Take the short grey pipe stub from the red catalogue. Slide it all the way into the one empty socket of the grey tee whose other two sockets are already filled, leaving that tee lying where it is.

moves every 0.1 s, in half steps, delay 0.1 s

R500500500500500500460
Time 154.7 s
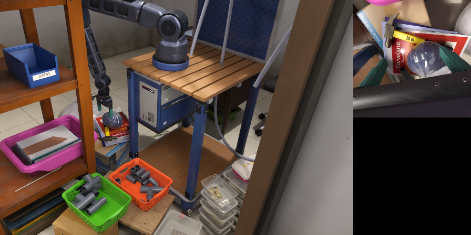C532 R398753650500600500426500567110e372572654

R508498501500498500460
R518498503500498500460
R541494508500494500500
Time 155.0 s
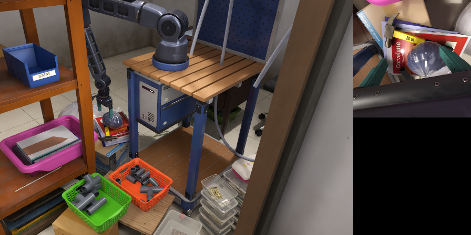C532 R398753650500600500426500567110e372572654

R569492511500490500460
R597490516500486500470
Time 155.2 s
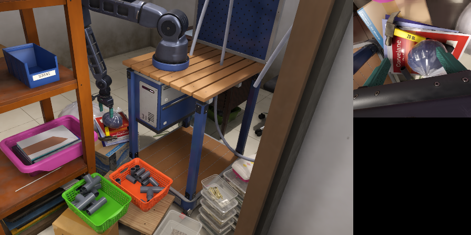C532 R401753651500600500425500566075e373572655

R617488517500482500500
R630488522500482500500
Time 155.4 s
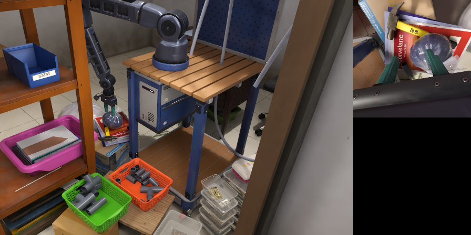C532 R409752652500600500422500563056e373574657

R636490525500480500500e509542538
R630506534500482500500
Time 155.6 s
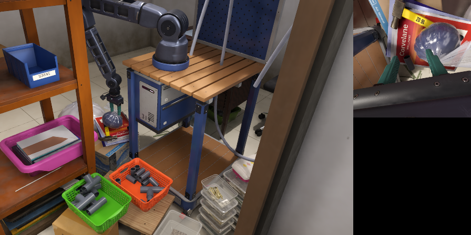C532 R420751654500600500419500558056e373577659

R615526547500484500500
R591550559500488500500
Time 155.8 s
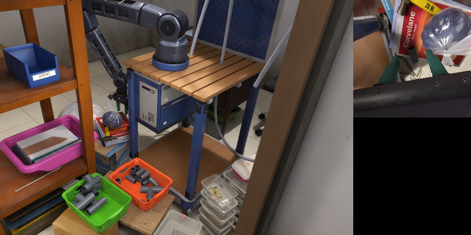C532 R430752656500600500416500554056e375583664

R561566566
R536564559
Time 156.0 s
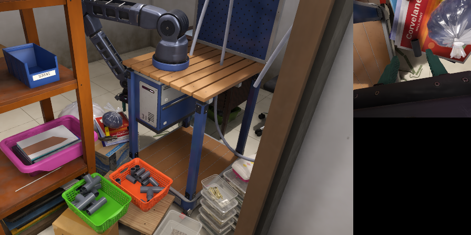C532 R437756661500600500414500551056e377590669

R518552546e522550547
R511532528
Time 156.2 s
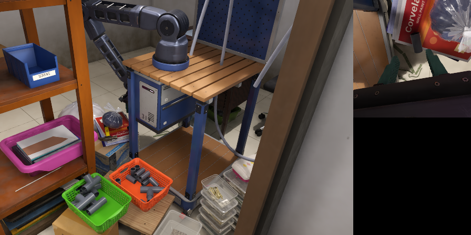C532 R440761666500600500414500550056e379595673

R505516515
hold
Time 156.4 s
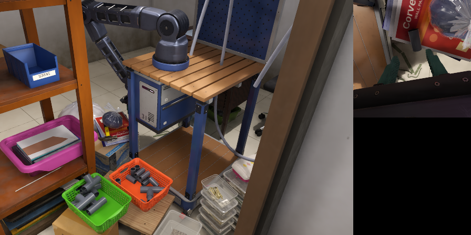C532 R441764668500600500414500550056e380596675

hold
hold
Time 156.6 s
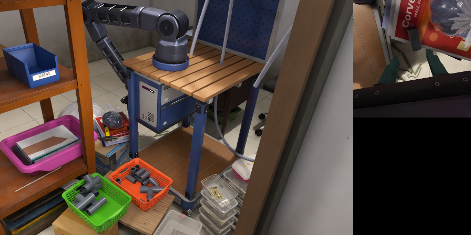C532 R441764669500600500414500550056e380596675

R498512500
R496526501
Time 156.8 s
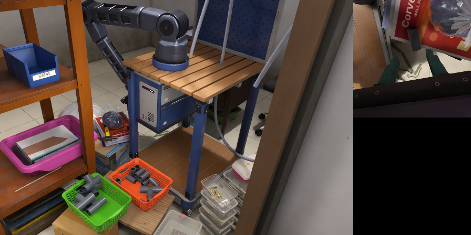C532 R441765669500600500414500550056e380597675

R492554501
R487576502
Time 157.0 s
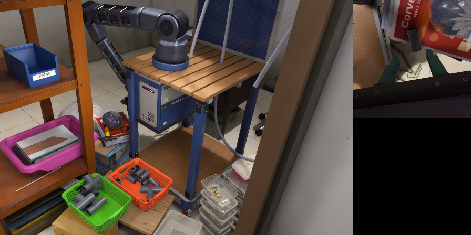C532 R441768669500600500414500550056e380600675

R487590502e509578498
R487588502e510578500
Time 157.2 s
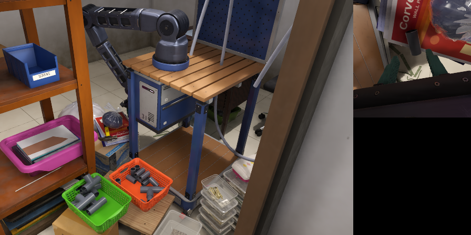C532 R439775669500600500414500550056e380606674

R492578501
R496566499
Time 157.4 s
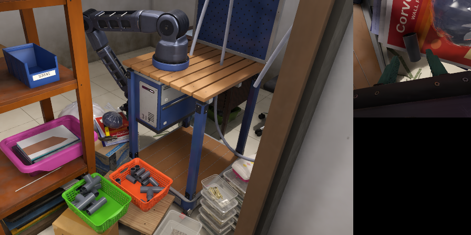C532 R439782669500600500414500550056e381612675

R498554500
R500542500
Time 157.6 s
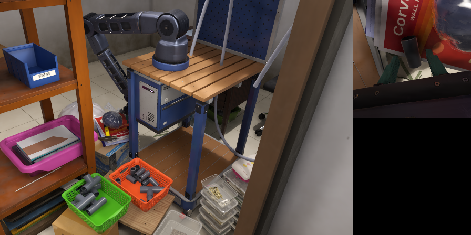C532 R439787669500600500414500550056e382616674

R498528500
R500514500
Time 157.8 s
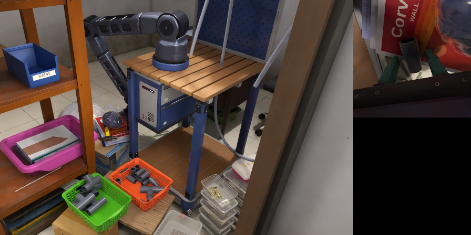C532 R439790669500600500414500550056e382619674

hold
R500500500500500500460
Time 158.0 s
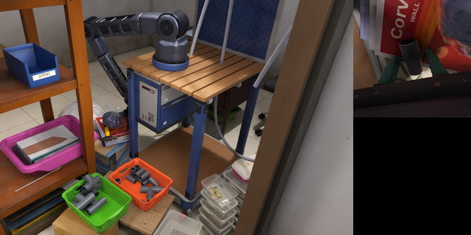C532 R438790669500600500414500550056e382620674

R500500500500500500460
R500500500500500500460
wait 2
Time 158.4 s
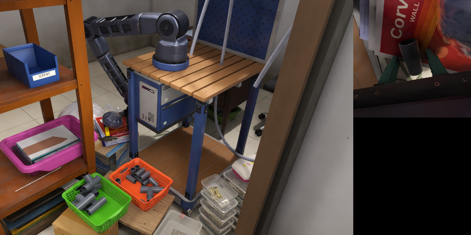C532 R438790669500600500414500550046e382620674

R500498500500500500465
hold
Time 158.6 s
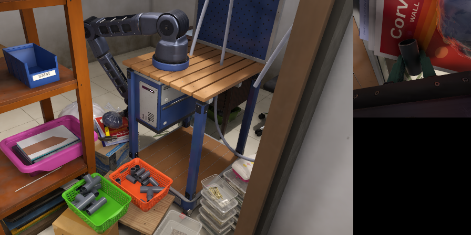C532 R438790669500600500414500550030e382620674

hold
R500500500
R500498500
R499486496
R498466489500498498500
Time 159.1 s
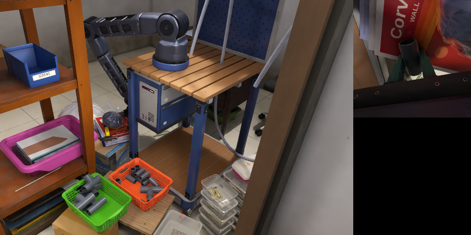C532 R438790669500600500414500550030e382619674

R493432480501496496500
R489398474501492492500e464402461
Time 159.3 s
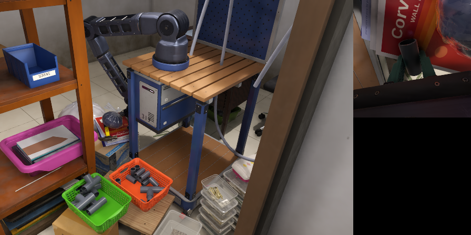C532 R438787668500600500413500550030e380616672

R481366468502490490500e460368450
R476346465500488490500e462342440
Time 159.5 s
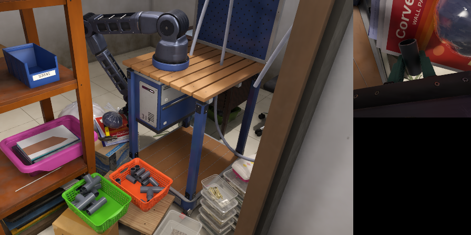C532 R437779666502600501412502548030e377606668

R472334464500488488500e468326431
R467330468500488488500e476316429
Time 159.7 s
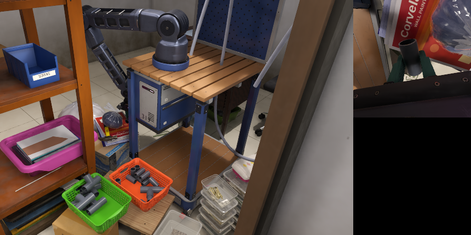C532 R435766663505600501411504545030e374593663

R463330469502488488500e489308427
R461330470502488490500
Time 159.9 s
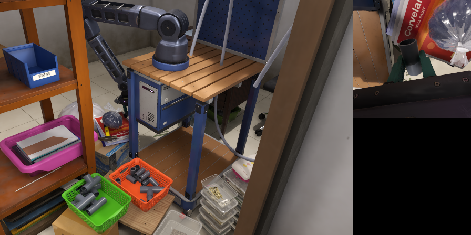C532 R432753661508600501410507542030e373578657

R458330472502486490500
R456330474504486491500
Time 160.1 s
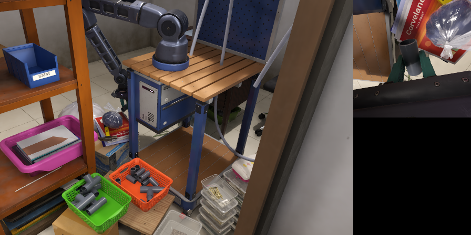C532 R429739658510599502408509539030e373562651

R456330474504486491500
R454330471506486491500
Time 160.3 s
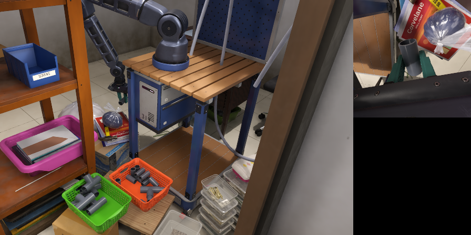C532 R425725656513599504407510535030e376546644

R454330471506484491500
R455330469506484491500
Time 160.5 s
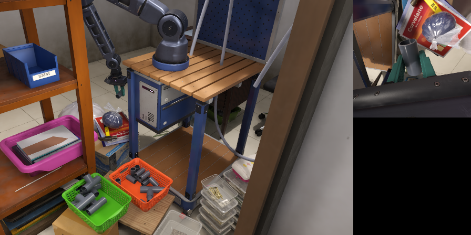C532 R422712654515599506406512532030e382529637

R457330468506484491500
R457330466506484491500
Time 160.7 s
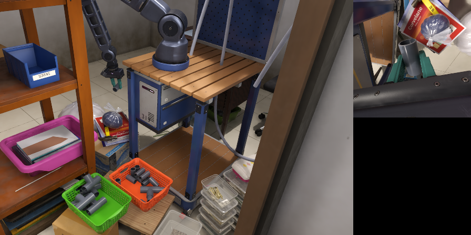C532 R418698652517598508405514528030e390514631

R460330464507482493500
R462330463507482493500e652340438
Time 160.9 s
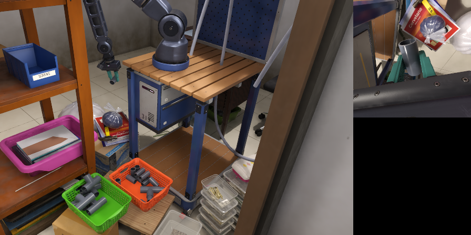C532 R415685649518598510404515524030e401500626

R465330459507480495500e661352444
R471330456505482495500e671364454
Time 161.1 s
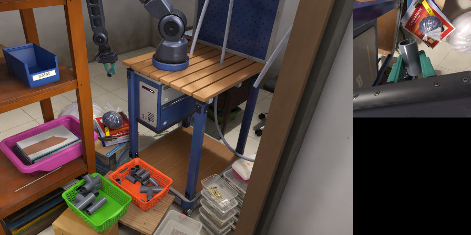C532 R412671646519597513403516519030e414487621

R476330453503480496500
R483330450503480496500
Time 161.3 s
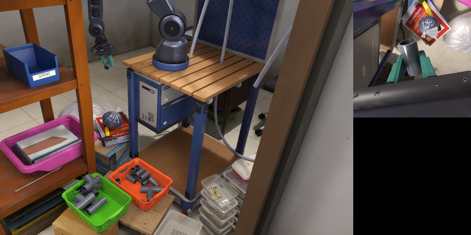C532 R409658642519597516402517514030e428477618

R492332446500480498500
R501332441500480500500
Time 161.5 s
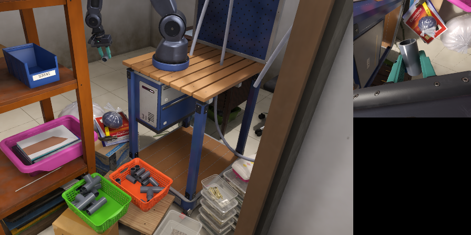C532 R408644638519597517402518508030e443468616

R510334435498478502500
R519336430498476502500
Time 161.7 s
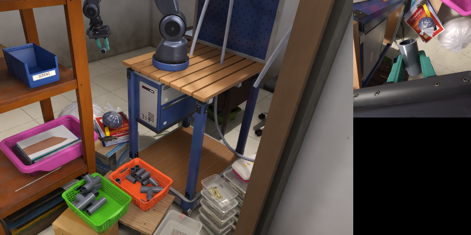C532 R408631633517597518402517503030e460462615

R528342424495474503500
R537348417493472503500
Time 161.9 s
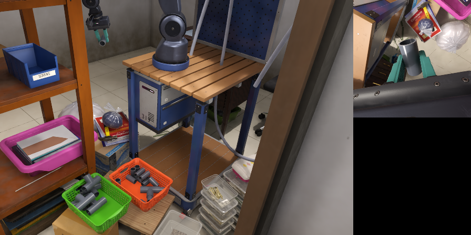C532 R410618628515597519401516496030e477458613

R550360405491470504500
R558372395489468504500
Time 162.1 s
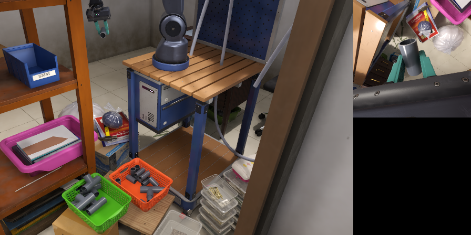C532 R413606621513597518402515488030e494456613

R563396377489466502500
R562424361488462500500
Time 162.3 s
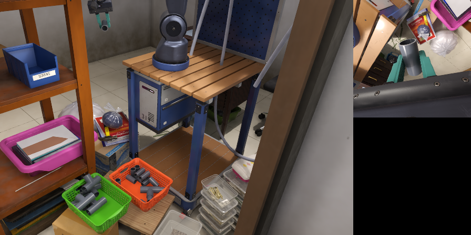C532 R417596612510598517403513479030e509456614

R557464346489460496500
R548504340489460492500
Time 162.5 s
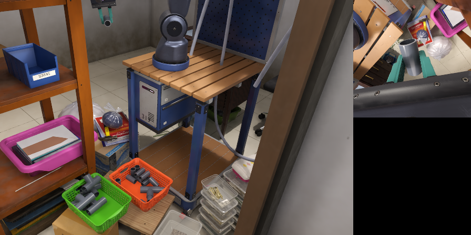C532 R422590601508599515406512468030e516456615

R535546342492462488500
R525580352493462484500
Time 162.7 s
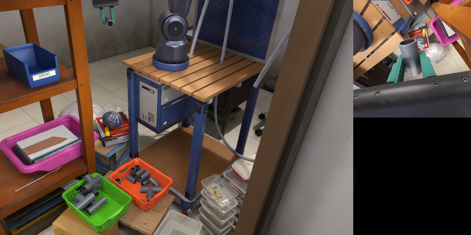C532 R426591589508599514410513458030e513456615

R516610367495464485500
R513630382495466485500
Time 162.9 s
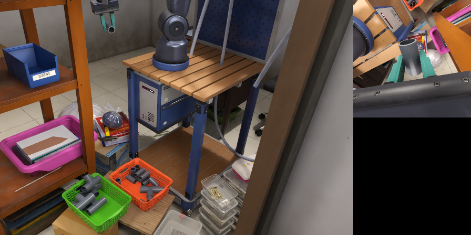C532 R428597577511598514416516448030e501456611

R510644398495468485500
R510654410494470487500
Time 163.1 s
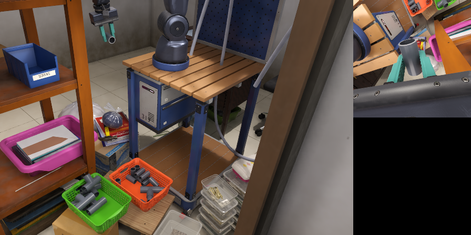C532 R429608568514598514422519441030e486457605

R512662425492472486500e296554406
R516668436492472488500e298570402
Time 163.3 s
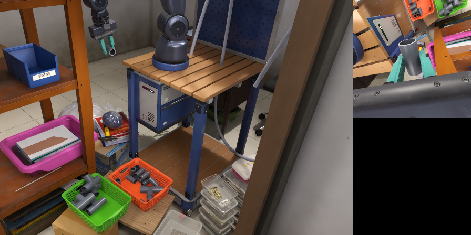C532 R430620561516598514428521434030e470460597

R520672449492472490500
R524674458491472492500
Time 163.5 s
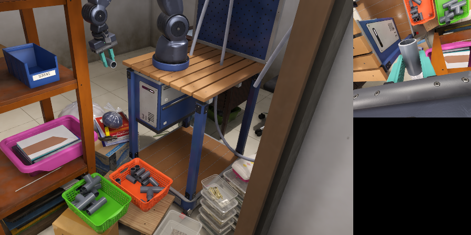C532 R431633556519597513434522428030e454466589

R526674466493474495500
R531674473493474495500
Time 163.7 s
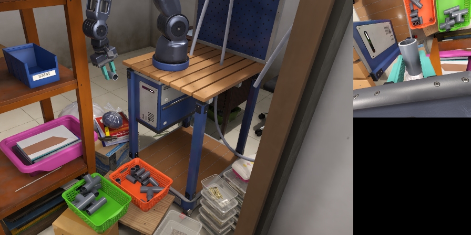C532 R433647553520597513440522423030e440475580

R534674482492474497500
R537674488490474498500
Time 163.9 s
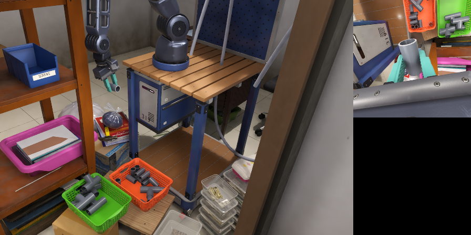C532 R435661550520597513447522418030e429485569

R538672493490474498500
R539672497490474500500
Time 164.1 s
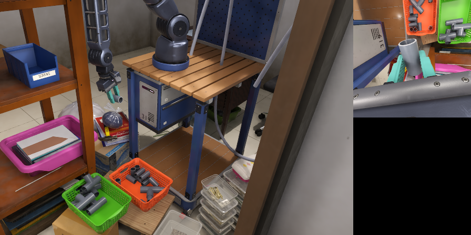C532 R438675550520597512453520414030e421497557

R540670501492474501500
R542670504491474502500
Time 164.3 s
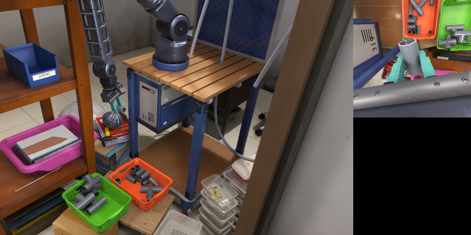C532 R441689549520597511459518410030e416511544

R543670508491474502500
R543670510491474502500e514698346
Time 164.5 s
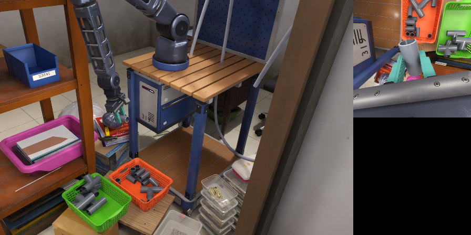C532 R445703549519598510466516407030e415526530

R543670512491474504500e528704359
R544670514491474504500
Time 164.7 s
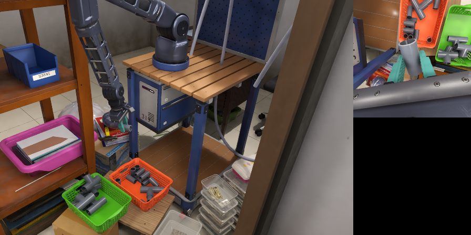C532 R448717550518598509473514405030e416542519

R544670516491474506500
R546668516489472506500
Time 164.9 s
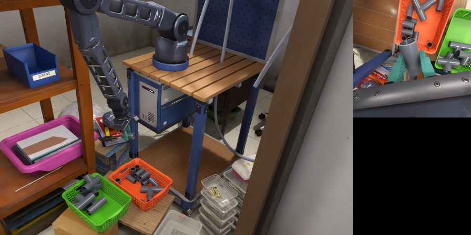C532 R452731551516598508479511403030e420559509

R546668516488472508500e580710409
R545666518488474508500e587708426
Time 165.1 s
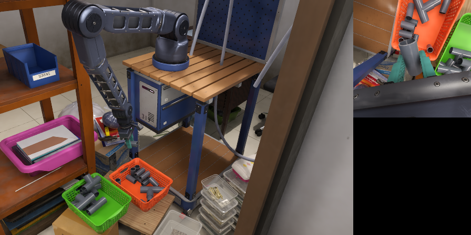C532 R455744552515599506487508401030e426576501

R543658520490476508500e588696443
R541642518491478506500e587676457
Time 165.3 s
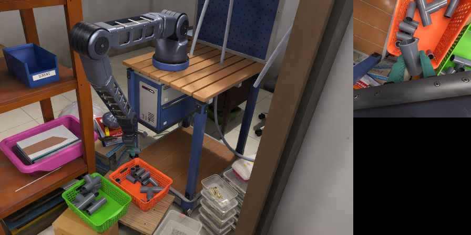C532 R459758554512599504494505400030e432592496

R532610516491482504500e572636473
R523578510493486503500e552594485
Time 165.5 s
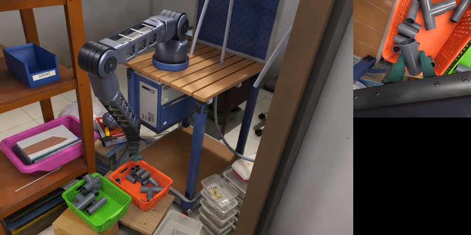C532 R462769555510599502500502400030e439605493

R513544506e530554493
Re515524497
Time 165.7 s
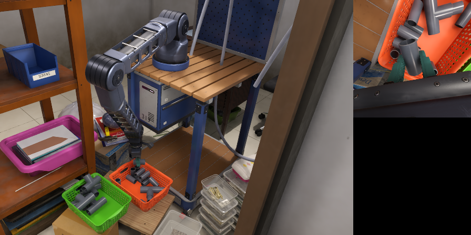C532 R464776556509600501504500400030e442611493

hold
hold
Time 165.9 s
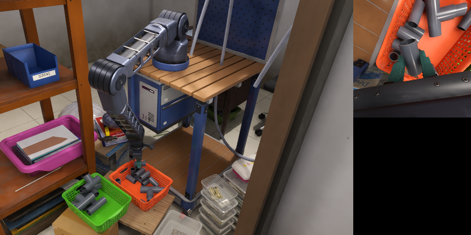C532 R464777556509600500505500400030e443612492

hold
R497506493500500502500
R493514482499500504500
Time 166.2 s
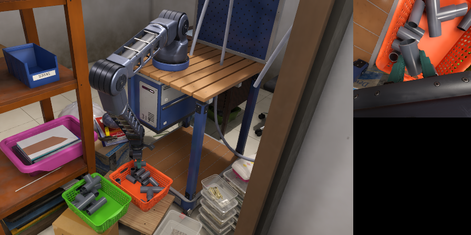C532 R464777556509600500505500400030e443612492

R484530463499500506500
R477544445501500508500e522514492
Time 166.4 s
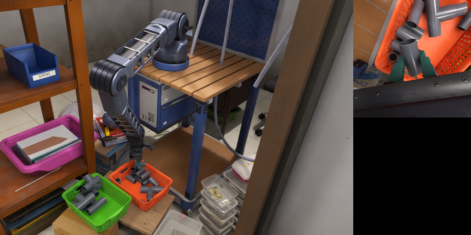C532 R464778555508600500505500400030e444613492

R473558428501500508500e530520491
R468568417500500510500e536528490
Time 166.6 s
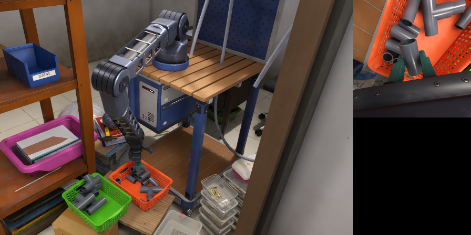C532 R462782550506600500505500400030e446614491

R471572424500500510500
R477570439
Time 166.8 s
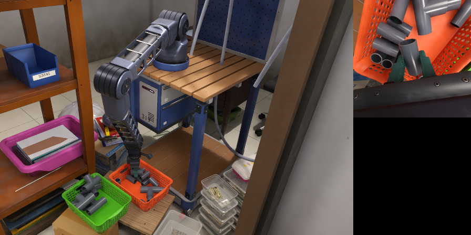C532 R459788543503600500505500400030e449616490

R487568459499500506500
R493564474
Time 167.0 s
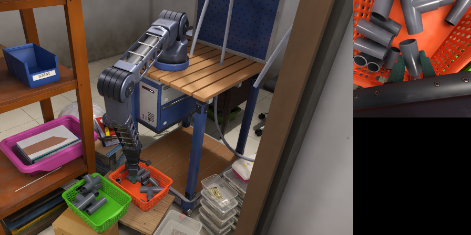C532 R457794539501600501505501400030e452620490

R498564487
R501562496
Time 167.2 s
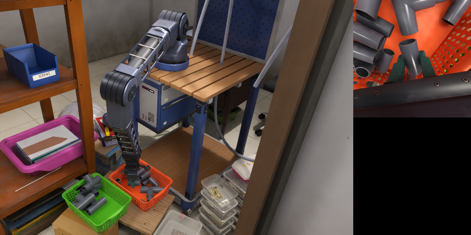C532 R457799537500600500505500400030e453625491

R502554498
R504542501
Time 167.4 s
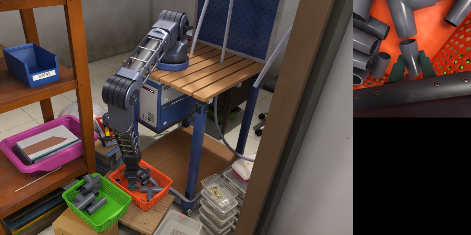C532 R457804536500600500505500400030e454629492

R502526498
R502512500
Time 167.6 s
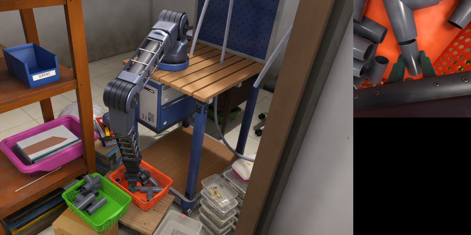C532 R457807536500600500505500400030e454632493

hold
hold
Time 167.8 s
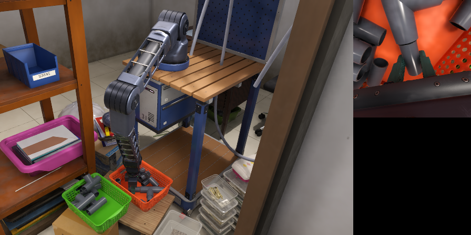C532 R457808536500600500505500400030e455632493

hold
R502500500
R504498501
R508498501
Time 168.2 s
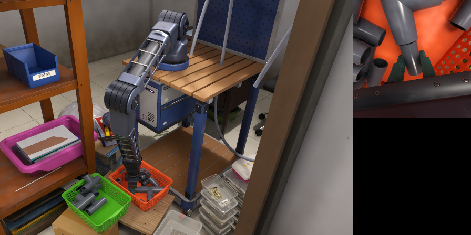C532 R458808536500600500505500400030e455632493

R510498502
R514500501
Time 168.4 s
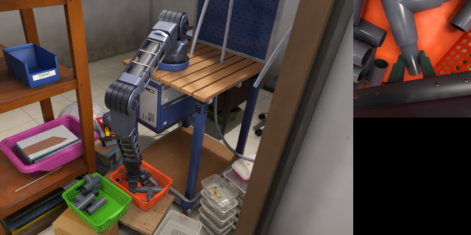C532 R458808536500600500505500400030e455632492

R516500501
R518500501
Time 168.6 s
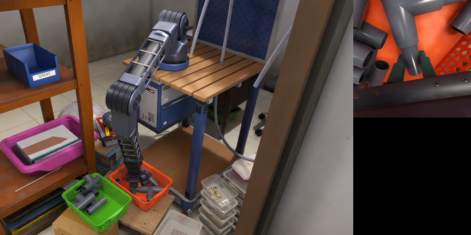C532 R460808536500600500505500400030e457632492

R516500501500500500515
R512500500500500500513
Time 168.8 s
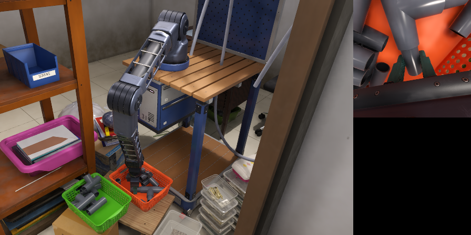C532 R461808536500600500505500400030e458633492

hold
hold
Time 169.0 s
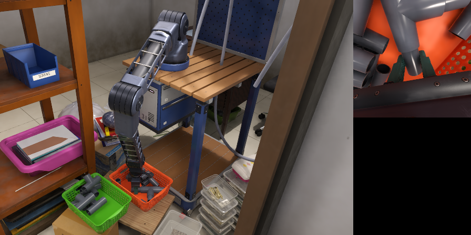C532 R462808536500600500505500400034e459633491

R502498500
hold
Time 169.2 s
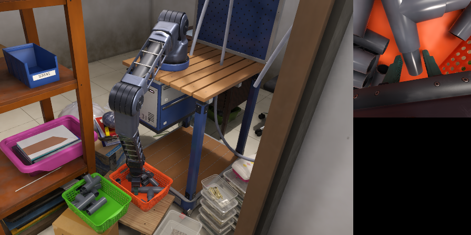C532 R462808536500600500505500400043e459633491

hold
R500500500
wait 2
R500488500e492490499
R500474500500502500500
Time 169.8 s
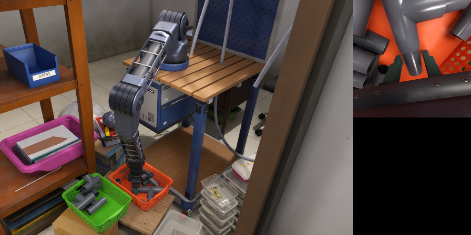C532 R462808536500600500505500400043e459632491

R500450500500510500500
R502434500502524500500
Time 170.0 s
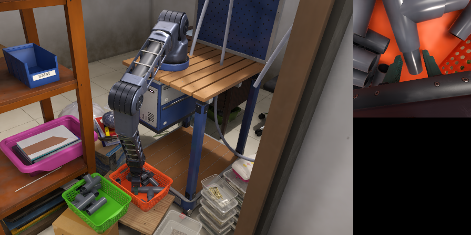C532 R462806537500600500504500400043e458630491

R504440501502552500500
R506454501504578499500
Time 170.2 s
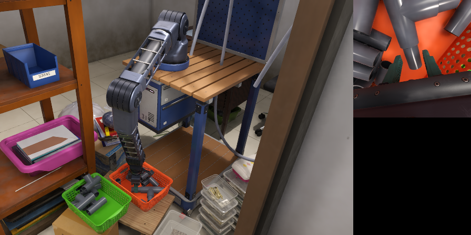C532 R462801537500600500497500400043e455624490

R508472503505598497500e391468539
R508480499505606497500e379478551
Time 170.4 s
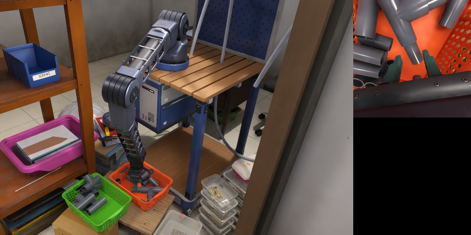C532 R462797537500600501475501403043e447621492

R510486502505610497500e377488561
R510488502505610495540e378494569
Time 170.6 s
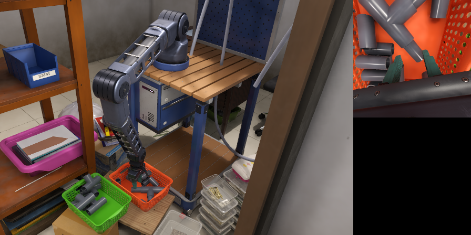C532 R463796537501600502447503415043e438620497

R508492499505610495540e376500579
R508496499503606494540
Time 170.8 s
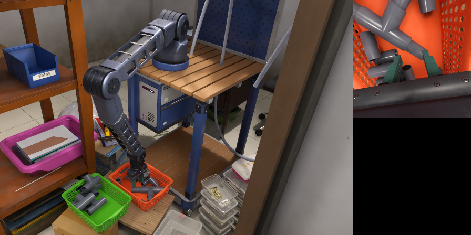C532 R464795537503600503424504435045e428620502

R507506497503596494540
R506516499501582494530
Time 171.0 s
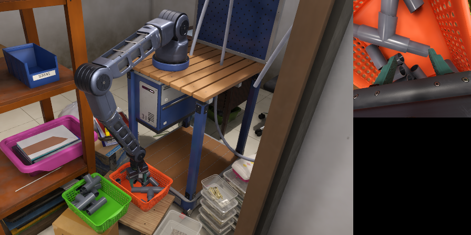C532 R465795537505600502408506460083e419621509

R504526499501560496500
R502530500500540498500
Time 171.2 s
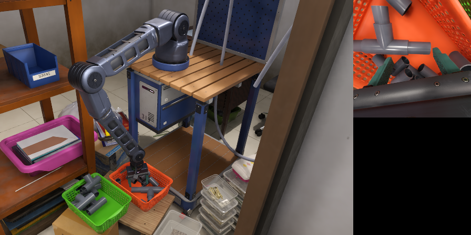C532 R465796537507600502402507482084e413624515

R502522498500522498500
hold
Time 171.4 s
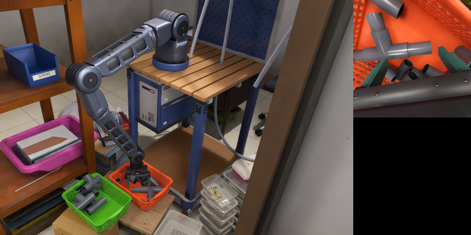C532 R465798537508600501401508493108e411627518

R500504500
hold
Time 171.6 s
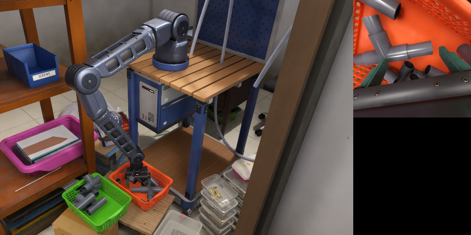C532 R465799537508600501400508496108e410627519

hold
hold
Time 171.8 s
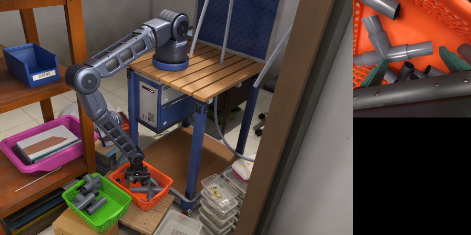C532 R465799537509600501400509496108e410627519

hold
R502506498
R504512499500500500495
R507516497
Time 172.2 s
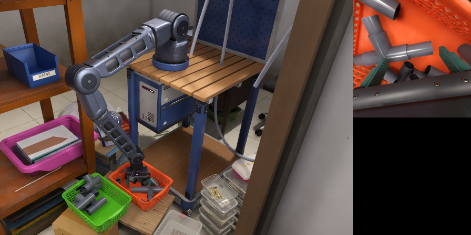C532 R465800537509600501400509496108e411628519

R508516499
R506518499
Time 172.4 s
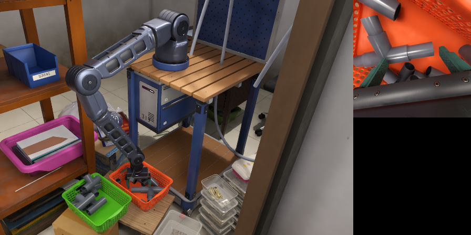C532 R466801536509600501400509496103e411629519

R504520501500500500493
R504524501
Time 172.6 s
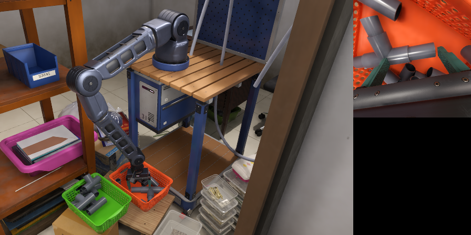C532 R467802536509600501401509496097e411630519

R504526501500500502493
R508528501500500502500
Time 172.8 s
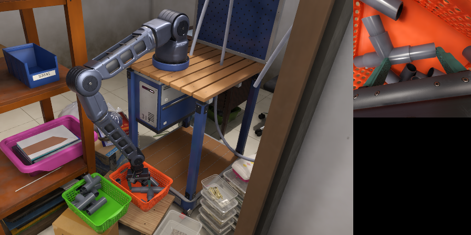C532 R467802536511599501401511495092e410630520

R506530501499500504493
R510530500
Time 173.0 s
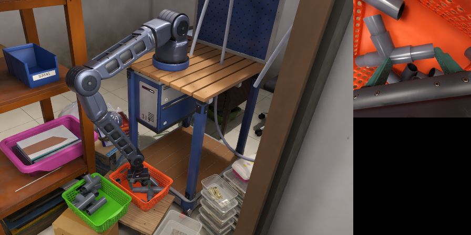C532 R468802537513599501401513495086e409630521

R508530499499500506492
R512530500
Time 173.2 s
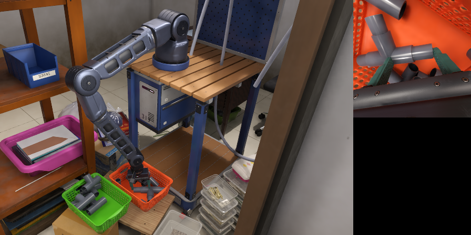C532 R469802537515599501401515495081e409631521

R510530500499502508487
R514528501501500508500
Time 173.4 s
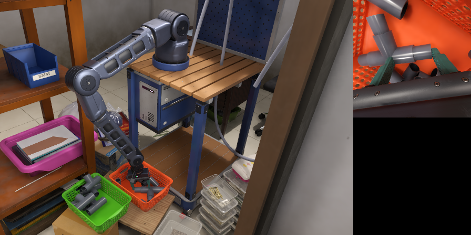C532 R469802537516599501401516495074e408631522

R512530502501500508500
hold
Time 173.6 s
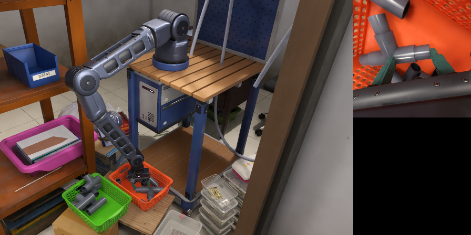C532 R470802536516599501401516495072e409631522

hold
R508530501500500510504
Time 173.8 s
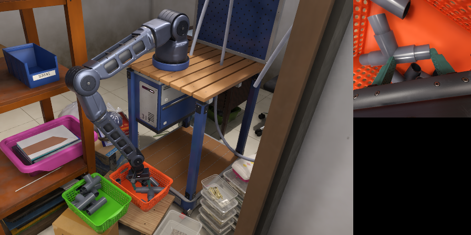C532 R470802536516599501401516495072e409631522

Re521530494
Re521530494
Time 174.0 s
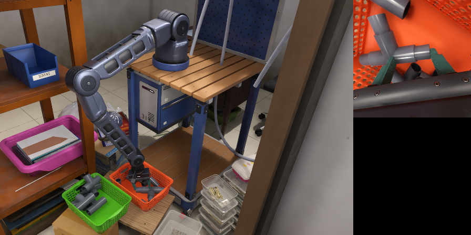C532 R470802536516599501401516495072e409631522

Re522530492
hold
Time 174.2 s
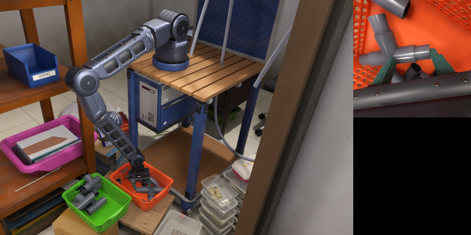C532 R470802536516599501401516495072e408631523

hold
R500524500
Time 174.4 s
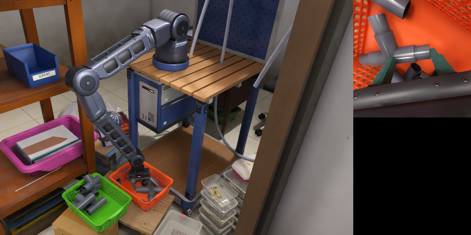C532 R470802536516599501401516495072e408631523

R494518499
R492508501
R490500500
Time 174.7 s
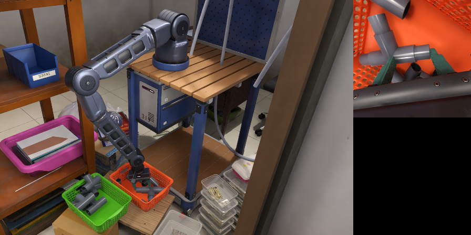C532 R470802536517599501402517495070e408631523

R488490500
R490478500499500508517
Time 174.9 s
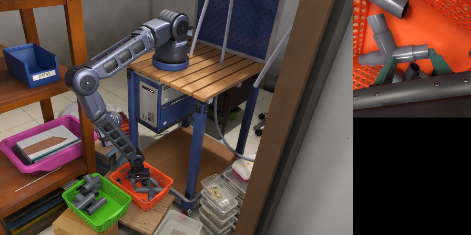C532 R469802536514599501401514495066e409631521

R486452499
R482426499
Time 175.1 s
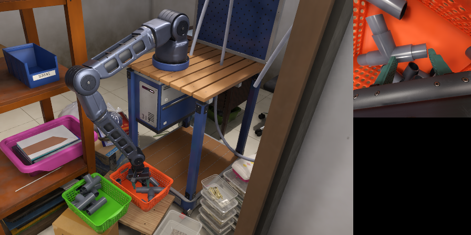C532 R468799536512599500401512495072e408628521

R478410498
R478406498
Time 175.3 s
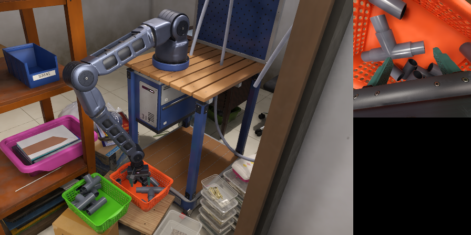C532 R467792536512599500401512495085e407621520

R482422499
R486442499
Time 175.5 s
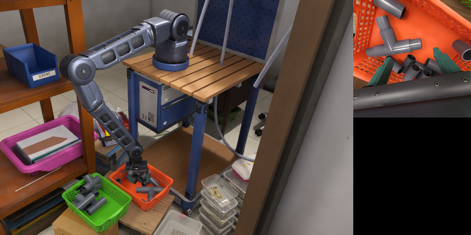C532 R465785536512599500401512495085e405614520

R492468501
hold
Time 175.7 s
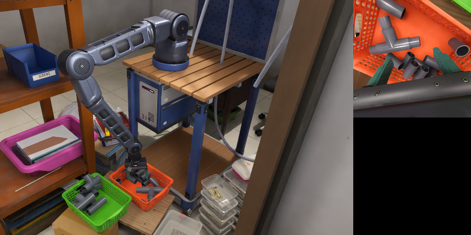C532 R464782536512599500401512495085e404611520

hold
hold
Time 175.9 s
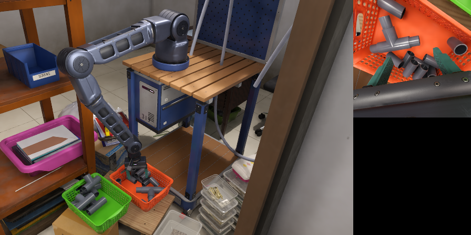C532 R464781536512599500401512495085e404610520

hold
hold
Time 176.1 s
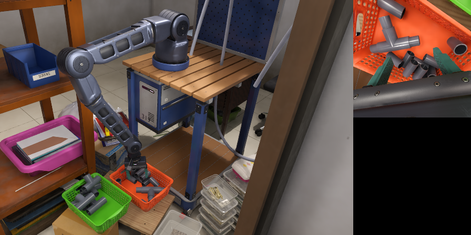C532 R464781536512599500401512495085e404610520

hold
hold
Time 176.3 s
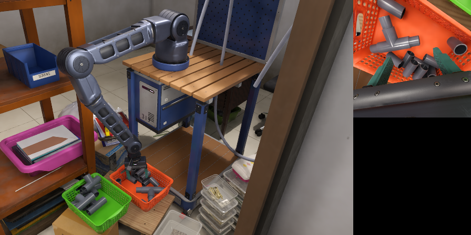C532 R464781536512599500401512495085e404610520

hold
hold
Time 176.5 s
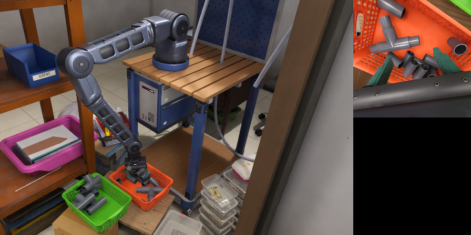C532 R464781536512599500401512495085e404610520

hold
hold
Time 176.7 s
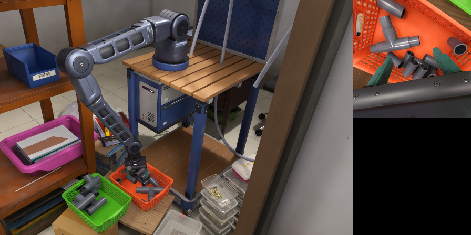C532 R464781536512599500401512495085e404610520

done
